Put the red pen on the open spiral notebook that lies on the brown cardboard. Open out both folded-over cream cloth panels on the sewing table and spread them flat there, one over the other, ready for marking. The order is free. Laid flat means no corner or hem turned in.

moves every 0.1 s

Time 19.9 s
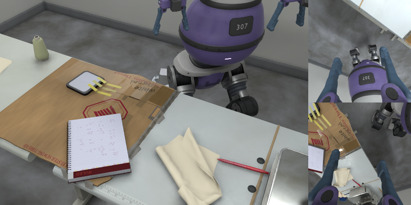C542 R514635492500600500595500530100e447594534 L609624481500600500405500470100e675584524

hold
R500500499
R500500496500503498500
R501500492500506495500
R501501486501510492500
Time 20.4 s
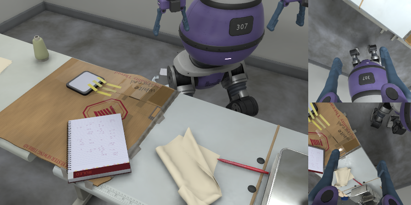C542 R514635491502600500596498527100e446596533 L610624481500600500405500470100e675584524

R502502480502514489500e498515497
R503503475503517487500
R502504470504520485500
R502507464506523483500e500534488
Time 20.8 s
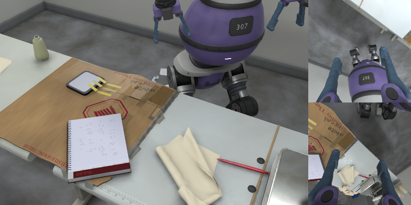C542 R515636479524597502597476499100e446605531 L610624481500600500405500470100e675584524

R504511459508525481500e503537485
R506516455511527481500e506536481
R508520452513527482500e511535478
R513524449515527483500e516535474
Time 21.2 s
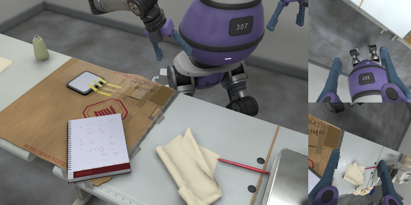C542 R517642462548588502581456462100e449622523 L609624481500600500405500470100e675584524

R518531448518527485500e520533472
R524535449519526487500e525528468
R529537450520525490500e529522466
R535538452520523493500e534518464
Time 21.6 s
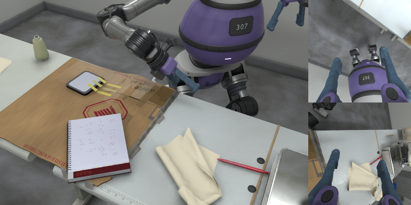C542 R526656440567574503548459422100e460635508 L609624481500600500405500470100e675584524

R539538455520522496500e538513463
R542536458519521499500e540507465
R542533461517519503500e543501467
R540528464514518505500e543496470
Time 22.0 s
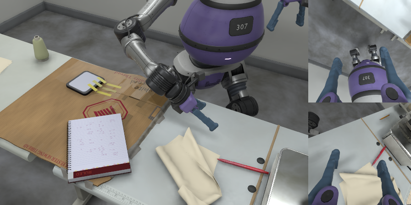C542 R543672420571570503518486403100e479638492 L609624481500600500405500470100e675584524

R537522467511518507500e542491472
R531515469508517509500e540487476
R526509471506516509500e538485480
R521503472503515509500e535484484
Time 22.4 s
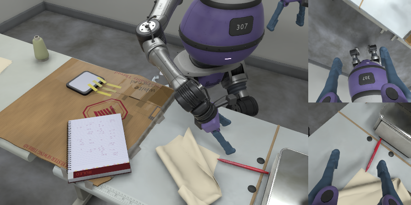C542 R560682405562579498490504401100e498633481 L609624481500600500405500470100e675584524

R516498474501513508500e532482487
R512495477500512507500
R509493480499510506500
R506492484498508505500
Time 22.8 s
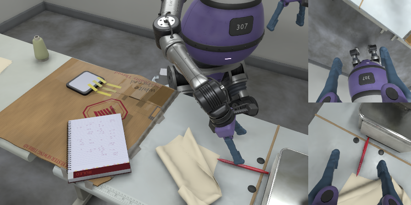C542 R566680394551585488472503404100e512627476 L609624481500600500405500470100e675584524

R504493488498506504500
R502496493498504503500
R501498497
hold
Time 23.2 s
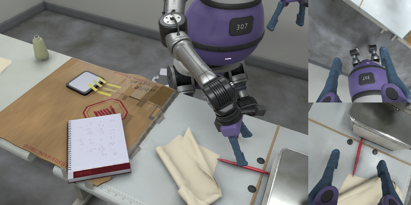C542 R567678391547587483466500406100e515625476 L610624481500600500405500470100e675584524

hold
R500517500500500500460
R500533500500500500460
R500535500500500500460
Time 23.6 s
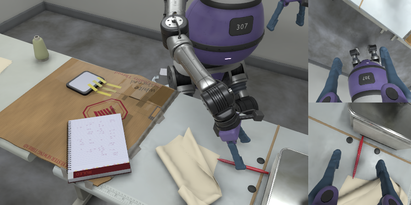C542 R567685391547587483466500406083e517628476 L609624481500600500405500470100e675584524

R500530500500500499460
R500523500500500499474
R501518500
R500510500
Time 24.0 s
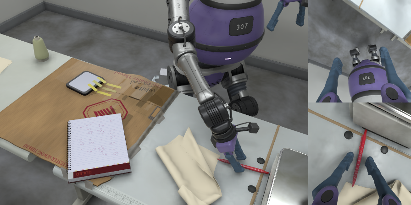C542 R567696391548586483466500406033e523633477 L609624481500600500405500470100e675584524

hold
hold
R501503500500500501490
R501503500500500501490
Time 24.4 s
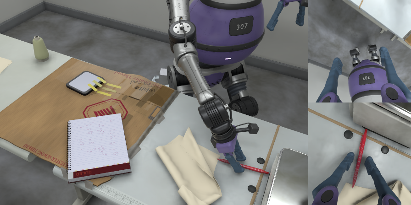C542 R567696391548586483466500406030e524633477 L609624481500600500405500470100e675584524

R501502499500500500476
hold
hold
hold
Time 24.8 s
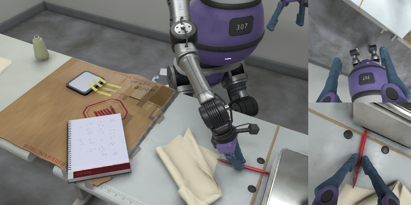C542 R567696391547587483466500406009e524633477 L609624481500600500405500470100e675584524

hold
hold
R497478501
R492455502
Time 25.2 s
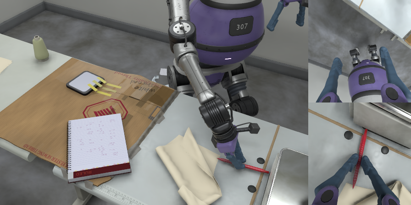C542 R567693391547587483466500406008e520632477 L610624481500600500405500470100e675584524

R482448503500501500500e461474498
R475455505501502500500
R463471507501504500500
R453485508501506500500
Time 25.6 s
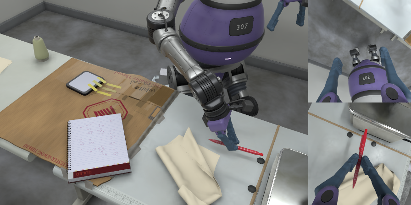C542 R555674393546587481463500407008e502622478 L610624481500600500405500470100e675584524

R448494508501507500500
R448498509501507501500
R448500509500507501500
R447500509500507500500
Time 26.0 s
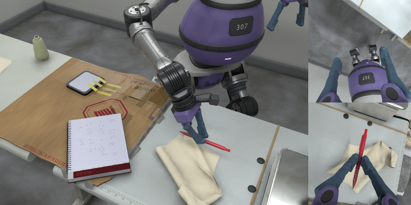C542 R535672396543587477454500411008e483621485 L610624481500600500405500470100e675584524

R447500509500507500500
R448500509501507500500
R448500509501507500500
R447500509500507500500
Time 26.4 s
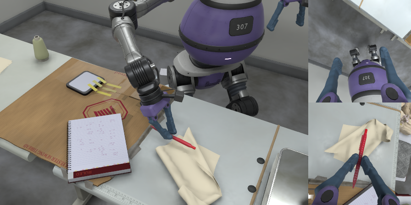C542 R508672401540587473443500418008e470621494 L609624481500600500405500470100e675584524

R447500509500507500500
R448500509500507500500
R448500509500507501500
R447500509500507500500
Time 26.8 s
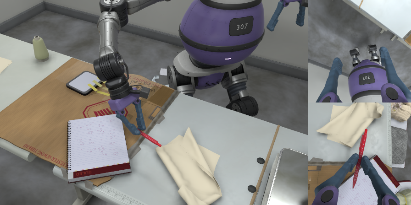C542 R485672405537587468434500425008e462620502 L609624481500600500405500470100e675584524

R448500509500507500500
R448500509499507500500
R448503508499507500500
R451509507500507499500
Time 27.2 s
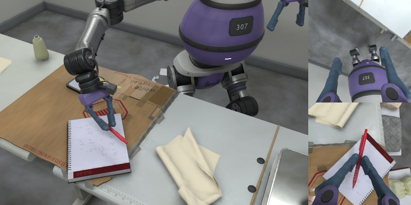C542 R464672408534587464427500431008e458620507 L610624481500600500405500470100e675584524

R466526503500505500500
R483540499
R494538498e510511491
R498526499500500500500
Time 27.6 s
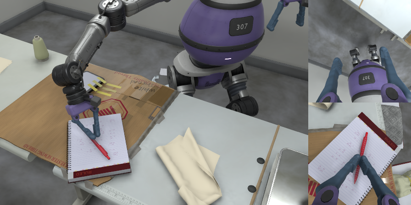C542 R451687409532587462424500435000e461625504 L609624481500600500405500470100e675584524

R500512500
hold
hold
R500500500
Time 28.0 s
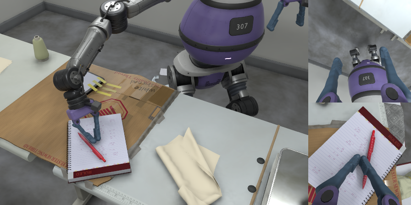C542 R451690409533587462424500435000e462626503 L609624481500600500405500470100e675584524

hold
hold
R499487500500500500514
R496477498500500500534
R490482492498500502500
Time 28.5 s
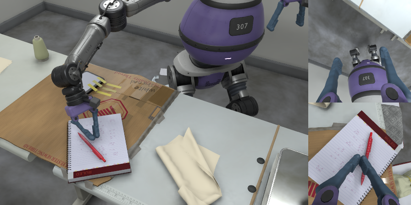C542 R450685409532587462424500435000e462624503 L609624481500600500405500470100e675584524

R486494487496499505500
R490505490
R497512497499500501500
R500515500
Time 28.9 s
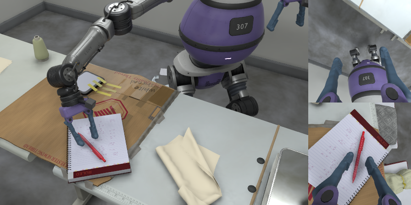C542 R446685405529586459424495435034e467625498 L609624481500600500405500470100e675584524

R499514500
R500509500
hold
hold
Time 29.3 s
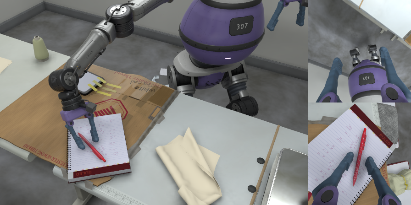C542 R446689405529586458424494435033e468627497 L610624481500600500405500470100e675584524

hold
hold
R501503499500500501473
R501504499
hold
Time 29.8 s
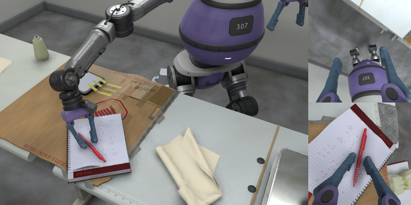C542 R447689405529586459424494435011e468627498 L610624481500600500405500470100e675584524

hold
R500502500500500500500
hold
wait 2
R503492503
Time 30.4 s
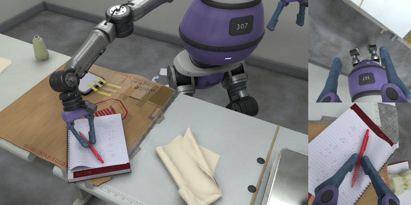C542 R447689405529586458424494435009e468627498 L610624481500600500405500470100e675584524

R506485507
R509490511
R511501513
R507510509
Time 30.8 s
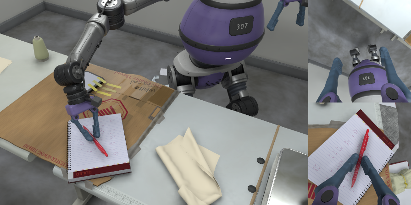C542 R450686409528586458424494435009e458624508 L610624481500600500405500470100e675584524

R502512503
R500507500
hold
hold
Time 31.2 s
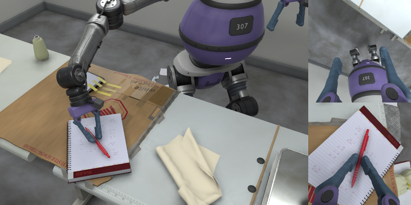C542 R451689410529586458424494435009e458625508 L609624481500600500405500470100e675584524

hold
R500501500500500500523
hold
hold
hold
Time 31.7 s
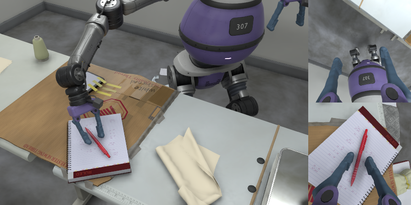C542 R450689410529586458424494435031e458625508 L609624481500600500405500470100e675584524

hold
hold
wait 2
R503480500
R506459499500498501503
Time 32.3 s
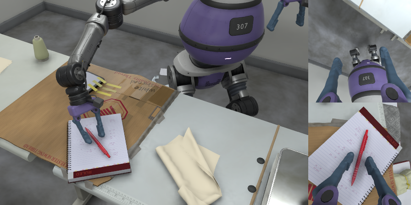C542 R451686410529586459424494435032e457623509 L609624481500600500405500470100e675584524

R512461497499492506500
R522477495498484511504
R530492492497478514500
R535500491497475516503
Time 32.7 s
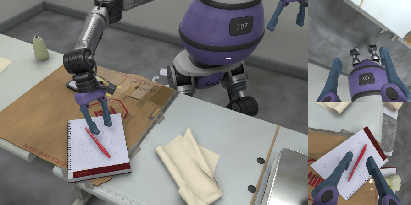C542 R460674408525589462442482420038e457620508 L609624481500600500405500470100e675584524

R537502491498473516500
R537503491498473515503
R536503491499473515500
R536503492499473515504
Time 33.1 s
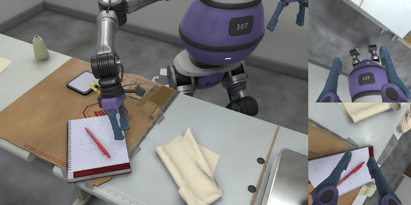C542 R474675405518593467479471407044e463620502 L609624481500600500405500470100e675584524

R537503491500473514500e519497480
R536503491501473514503
R535503491501473513500
R536503492501472512503
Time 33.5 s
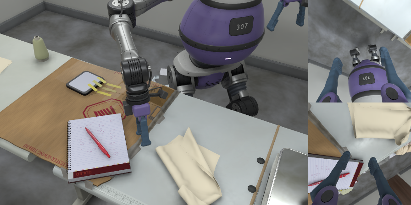C542 R491676401510596474526472408051e472619493 L610624481500600500405500470100e675584524

R536503491502472512500
R536503491503472512503
R536503492503472512500
R536502491504472511503
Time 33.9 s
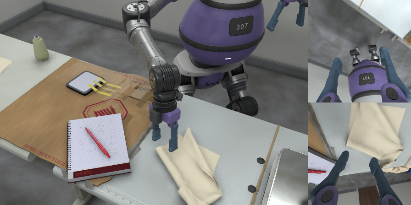C542 R507678397502598480567484428057e486619484 L610624481500600500405500470100e675584524

R536502491505472510500
R534502492504473510500
R521502495502484506500
R506501499501495502500
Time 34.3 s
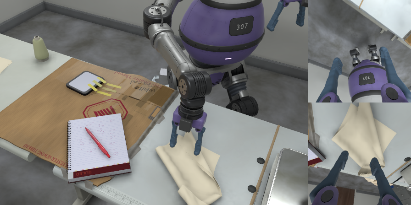C542 R522679393494599485592500461060e502619478 L610624481500600500405500470100e675584524

R499500500
hold
R501502500
R500516500
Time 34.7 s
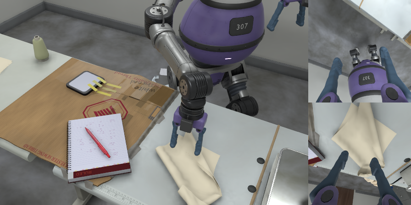C542 R522679393494599486592500462060e502619477 L610624481500600500405500470100e675584524

R500530500
R500533500
R500528500
R500521500
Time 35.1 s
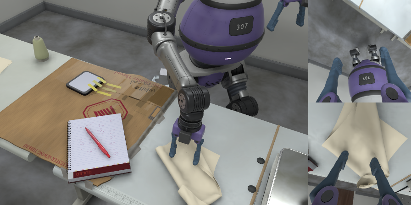C542 R522692393494599486592500462060e505625477 L609624481500600500405500470100e675584524

R502515502500501499500
R512508510504507498500
R523503520508515496500
R530502524509520495500
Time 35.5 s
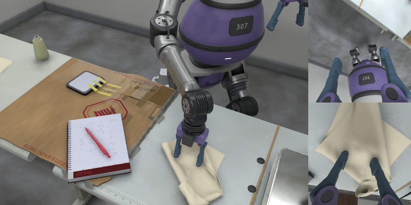C542 R528696398496600492587500451060e507627477 L609624481500600500405500470100e675584524

R528502524508523495500
R525502522505526496500
R521502519502528498500
R516502514500529500500
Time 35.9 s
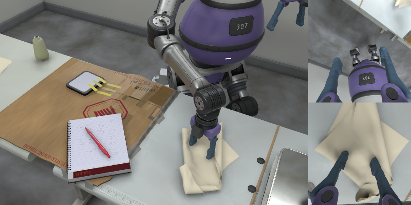C542 R539696407500600500562500422060e504628478 L609624481500600500405500470100e675584524

R512502510500528500500
R508502507501528499500
R505502505501529500500
R503502504500529500500
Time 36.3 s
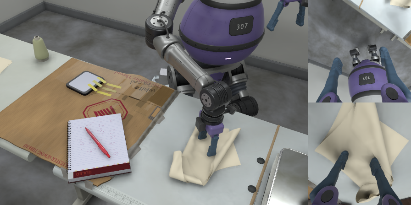C542 R543696411500600500523500403060e503628478 L609624481500600500405500470100e675584524

R502502503500528500500
R502502502500528500500
R503502502500529500500
R503502503500529500500
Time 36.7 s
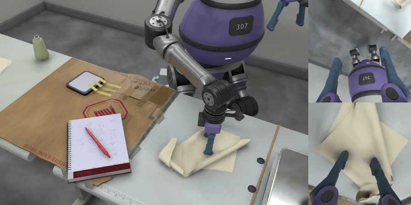C542 R544696412500600500485500401060e502628479 L609624481500600500405500470100e675584524

R503502503500529500500
R503502503500529500500
R504502504500528500500e499498500
R504502504500528500500
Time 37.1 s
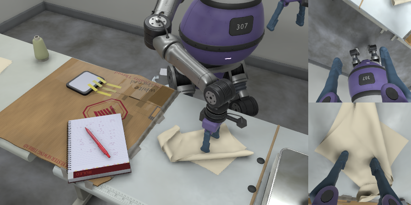C542 R546696413500600500440500420060e502628479 L609624481500600500405500470100e675584524

R504502504500529500500
R505502504500529500500
R505502505500528500500
R505502505500528500500
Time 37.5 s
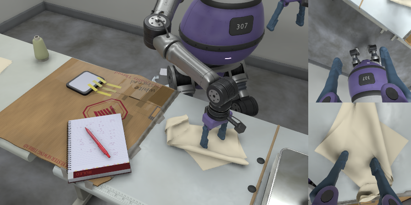C542 R548696415500600499412500453060e501628479 L609624481500600500405500470100e675584524

R504502504501527500500
R503502502501517500500
hold
hold
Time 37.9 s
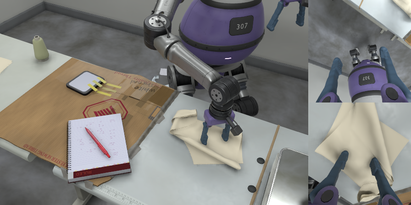C542 R550696417500600500403500477060e501628479 L610624481500600500405500470100e675584524

hold
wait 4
R500480497
R500462493499497500497
R502468486497487498500
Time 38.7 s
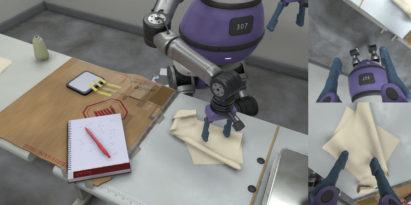C542 R550688415500600500403500475060e501625478 L609624481500600500405500470100e675584524

R503485480496476496494
R504496474495472496500
R505499472494471496490
R505500471494471496500
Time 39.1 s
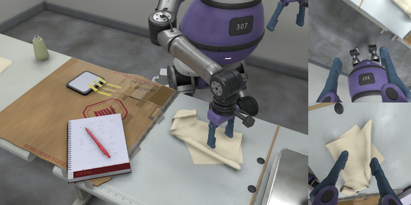C542 R552684405508600494421503439060e507623477 L609624481500600500405500470100e675584524

R504500473493473497500
R502500484495483499500
hold
R500500499
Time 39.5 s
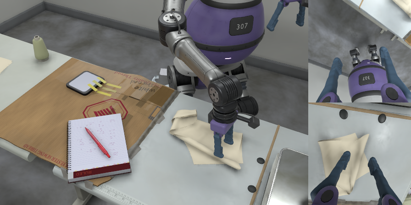C542 R553684397512599491439500420050e514624476 L609624481500600500405500470100e675584524

hold
hold
R500500500
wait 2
R500513500
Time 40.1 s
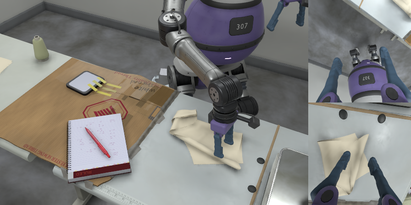C542 R553684397512599490439500421050e514624476 L609624481500600500405500470100e675584524

R500526500500499500500
R501527500
R500519499500500500475
R500511500
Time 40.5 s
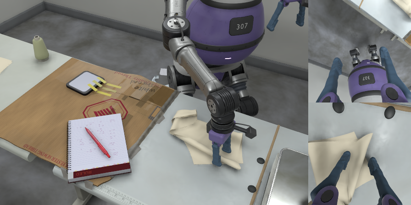C542 R553695397512599491440500420049e517628476 L609624481500600500405500470100e675584524

R501504500500500500460
R500501500500500500460
R500501500500500500491
R500501500499500500495
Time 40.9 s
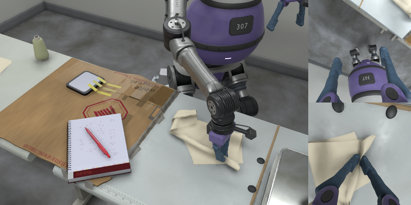C542 R553695397512599491440500420002e518629476 L609624481500600500405500470100e675584524

hold
hold
R500500500
hold
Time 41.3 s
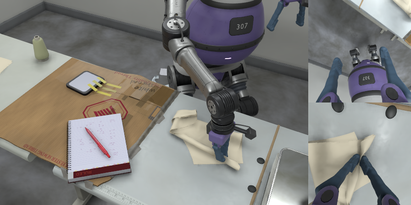C542 R553696397512599490440499420002e517629476 L610624481500600500405500470100e675584524

hold
hold
hold
hold
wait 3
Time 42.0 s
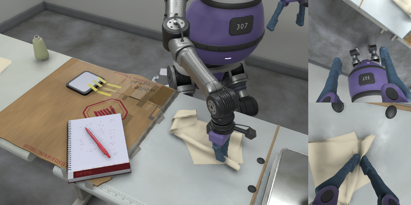C542 R553695397512599490440499420002e517629476 L609624481500600500405500470100e675584524

R504485507501500500500
R508470515502500501500
R509464519502500502500
R510466521502500502500
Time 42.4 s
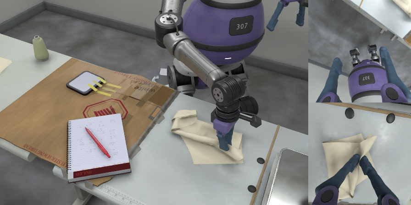C542 R556685402511599491440500420002e510624476 L609624481500600500405500470100e675584524

R512467524502500502500
R514469528502500502500
R516473531503500502500
R517478534503500503500
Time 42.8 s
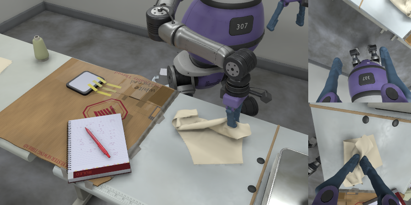C542 R561673413508599493440499420002e504618477 L609624481500600500405500470100e675584524

R519488536503500503500
R520499538503500502500
R519511537502500502500
R518520535502500502500
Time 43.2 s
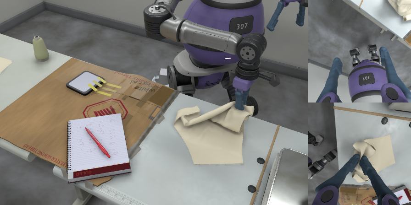C542 R570670431503600497440499420002e502618477 L609624481500600500405500470100e675584524

R516524532502500501500
R514525528502500501500e503509500
R513527524e503507500
R512528522501500501500e505511500
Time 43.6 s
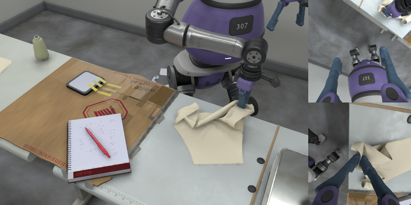C542 R577682444501600499440500420002e503622477 L609624481500600500405500470100e675584524

R511528521
R510526519
R506516512501500500500
hold
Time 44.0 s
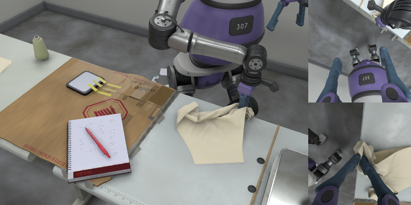C542 R581692452500600500440500420002e506627478 L609624481500600500405500470100e675584524

R500500500500500500500
hold
hold
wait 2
R500500500500500500538
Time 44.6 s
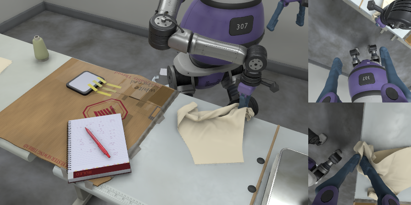C542 R581692452500600500440500420002e506627478 L609624481500600500405500470100e675584524

hold
hold
hold
hold
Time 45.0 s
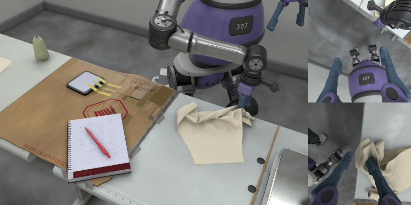C542 R581692452500600500440500420040e506627478 L609624481500600500405500470100e675584524

hold
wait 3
R500480499
R498461497500501500509
R491461490500507500500
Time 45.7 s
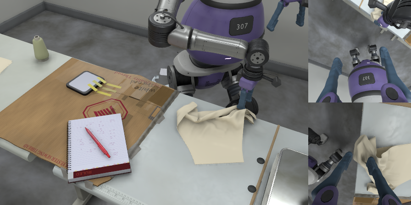C542 R581684451500600500439500421041e505624477 L609624481500600500405500470100e675584524

R482473480501514500521
R475486471501520500500
R471496466500523500512
R470501464500524501500
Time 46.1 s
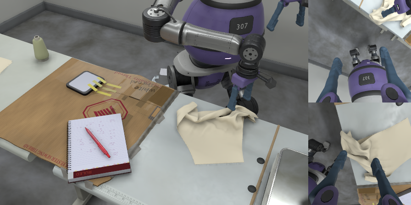C542 R571676439501600500420501441074e500620478 L609624481500600500405500470100e675584524

R470501464500524501513
R470501464499524500500
R470500464499524500513
R470501464500525500500
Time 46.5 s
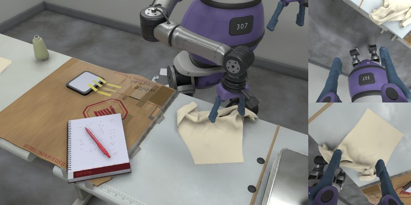C542 R557676423500600500403500475100e499620478 L609624481500600500405500470100e675584524

R472501467500523500500
R483500480499513501500
R495500494499504501500
R500500500
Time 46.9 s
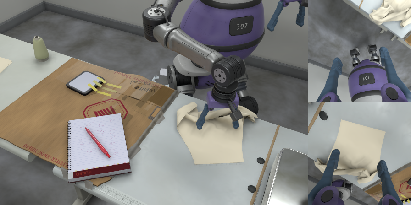C542 R549676414500600501400500497100e501620478 L609624481500600500405500470100e675584524

hold
hold
R501518501
R501536501
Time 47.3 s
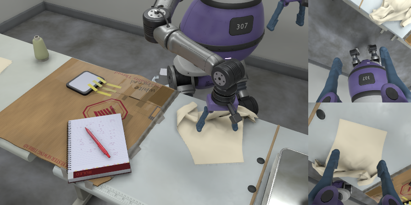C542 R549679414500600500400500497100e501621478 L610624481500600500405500470100e675584524

R501541500
R500535500
R500527501
R501519502
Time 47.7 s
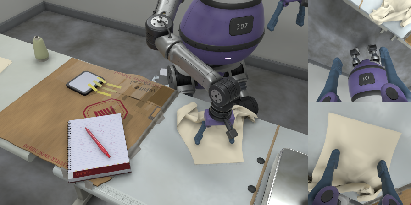C542 R549695414500600500400500496100e503628478 L609624481500600500405500470100e675584524

R506510511499505500500
R511503521500511500500
R512502527500514500500
R513502527500514500500
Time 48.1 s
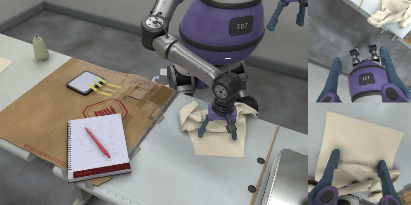C542 R554697423500600499401500513100e499629480 L610624481500600500405500470100e675584524

R513502527501514500500e491499503
R514502528501515500500e493498502
R513502527501516500500
R513502527501516500500
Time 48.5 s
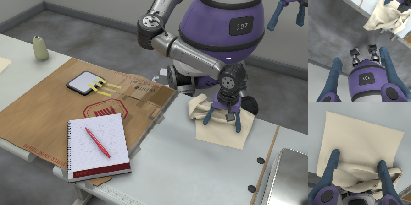C542 R560697435500600499406500535100e496629481 L609624481500600500405500470100e675584524

R513502527501517500500
R513502528501518500500
R513502527500518500500
R512502525500517500500
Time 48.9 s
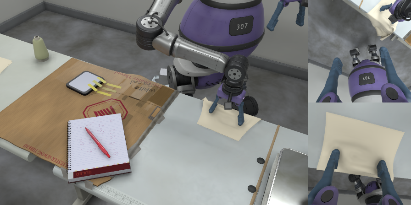C542 R566697447499600499419500559100e495630481 L609624481500600500405500470100e675584524

R508502516501511499500
hold
R500502501
R500502501500500500500
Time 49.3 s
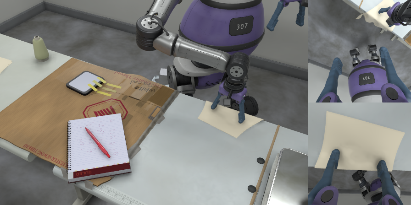C542 R567697449500600500423500564100e495631482 L609624481500600500405500470100e675584524

hold
hold
hold
hold
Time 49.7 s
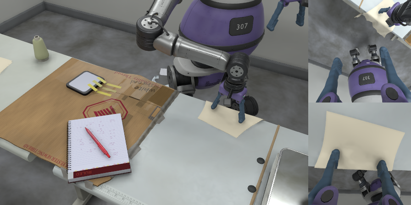C542 R567697449500600500423500564100e495631482 L609624481500600500405500470100e675584524

hold
R489502490500502500500
R478502480500505500500
R473502477500506500500
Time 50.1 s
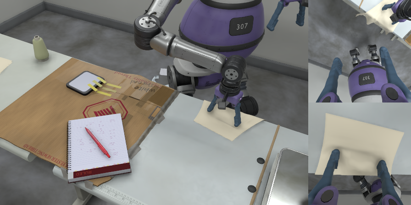C542 R563697445500600500425500566100e493630482 L610624481500600500405500470100e675584524

R473502477500506500500
R474502476500506500500
R474502476500505500500
R473502477500505500500
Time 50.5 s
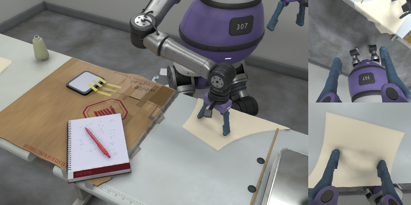C542 R550697434500600500432500573100e489630484 L610624481500600500405500470100e675584524

R473502477499506500500
R474502476499505501500
R474502476500504501500
R474502477500504500500
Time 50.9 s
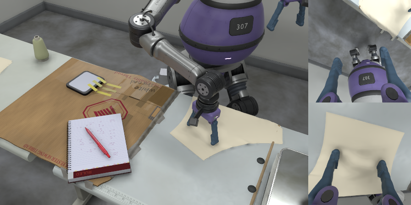C542 R541697425500600500437500577100e488629484 L610624481500600500405500470100e675584524

R474502477500504500500
R473502477500504500500
R474502477499503500500
R474502476499503501500
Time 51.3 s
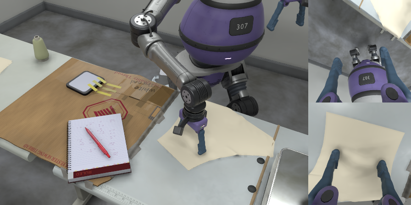C542 R528697414500600500441500581100e489629483 L610624481500600500405500470100e675584524

R475502476500502501500
R476502478500501500500
R477502480
R479502483
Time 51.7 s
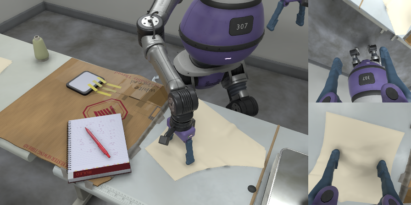C542 R519697406500600500443500582100e496629481 L609624481500600500405500470100e675584524

R484502486500501501500
R491502491
hold
hold
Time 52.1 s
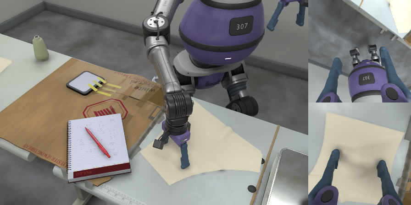C542 R515697402500600500443500582100e501629479 L610624481500600500405500470100e675584524

R499502500500500500500
hold
R499498500
R499480500
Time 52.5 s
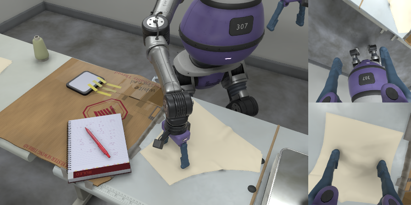C542 R515696402500600501443499582100e500629479 L609624481500600500405500470100e675584524

R499463500
R500471500
R500490500
hold
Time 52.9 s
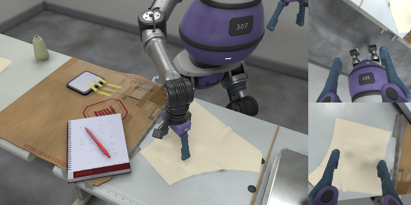C542 R515686402500600500443500582100e497624479 L610624481500600500405500470100e675584524

hold
R521499500498487500487
R542499499496474499475
R548500499496470500500
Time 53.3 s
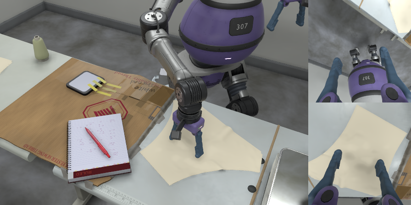C542 R526686401501600497424503565079e499624479 L610624481500600500405500470100e675584524

R547500499496470500472
R548499499496470500500
R547499499496470501487
R547499499495470501500
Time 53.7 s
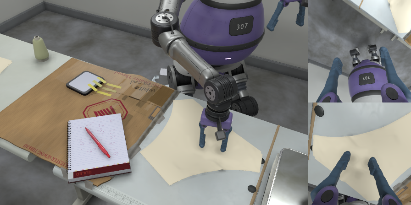C542 R548686401503600491403505524049e508625477 L609624481500600500405500470100e675584524

R547499499495471501487
R548499499495471502500
R546501499495472503494
R536512499496477502500
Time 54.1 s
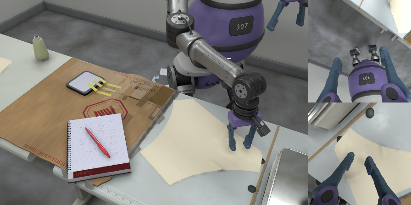C542 R568686401504599486402501480030e520625475 L610624481500600500405500470100e675584524

R525522499497484501500
R513526500499492501500
R504522499499498500500
R500512497498500499500
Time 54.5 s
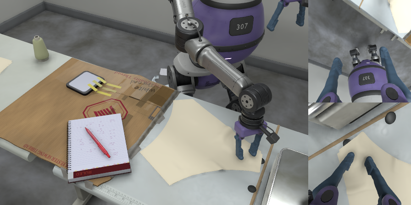C542 R573696400505599484405500469030e528629476 L610624481500600500405500470100e675584524

R500503495498500499500
R501502494497500499500
R502501495
R501501497
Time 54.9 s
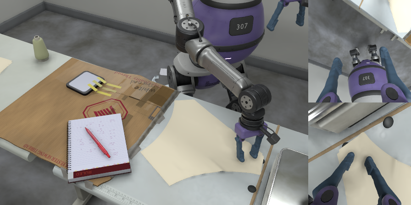C542 R574696398506598481405500469030e529630476 L609624481500600500405500470100e675584524

R500501498499500500500
hold
hold
R499480504
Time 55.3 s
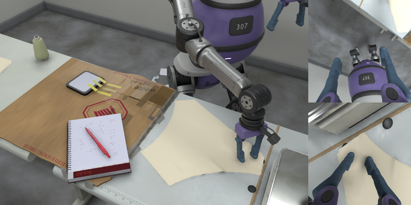C542 R574695398506598480405500469030e529630476 L609624481500600500405500470100e675584524

R497459510501501500517
R493454520503501500500
R490461531505500501533
R488466537507500502500e465480503
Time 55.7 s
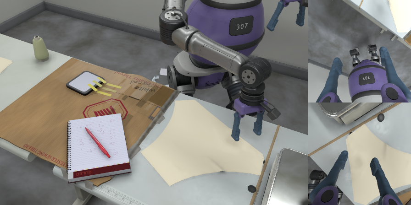C542 R571679406505598483405500469061e515622475 L610624481500600500405500470100e675584524

R487468540508500502521
R487468541507500502500
R487469541507500502521
R487469540508500503500
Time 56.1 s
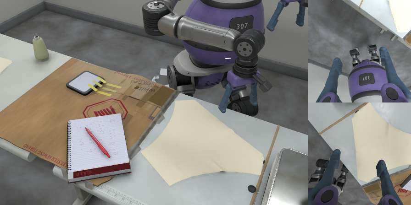C542 R565663426502600494405500469100e501614478 L609624481500600500405500470100e675584524

R488471538508500503500
R493482524
R497494508
hold
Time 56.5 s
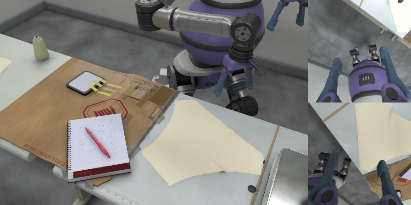C542 R562657434500600499405500469100e496611479 L609624481500600500405500470100e675584524

hold
R500500501501500500500
R500500500
hold
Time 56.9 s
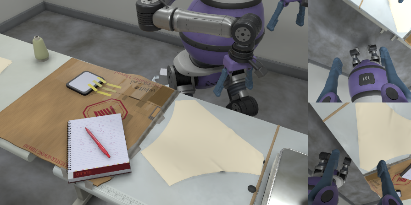C542 R562657434500600500405500469100e496611479 L609624481500600500405500470100e675584524

hold
hold
hold
hold
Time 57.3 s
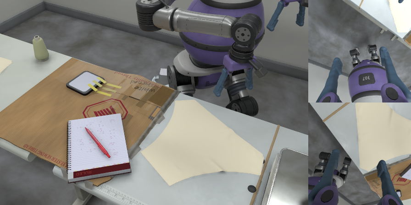C542 R562657434500600500405500469100e496611479 L609624481500600500405500470100e675584524

hold
hold
hold
hold
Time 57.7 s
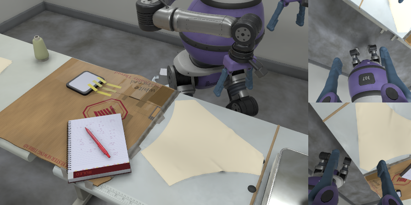C542 R562657434500600500405500469100e496611479 L609624481500600500405500470100e675584524

done
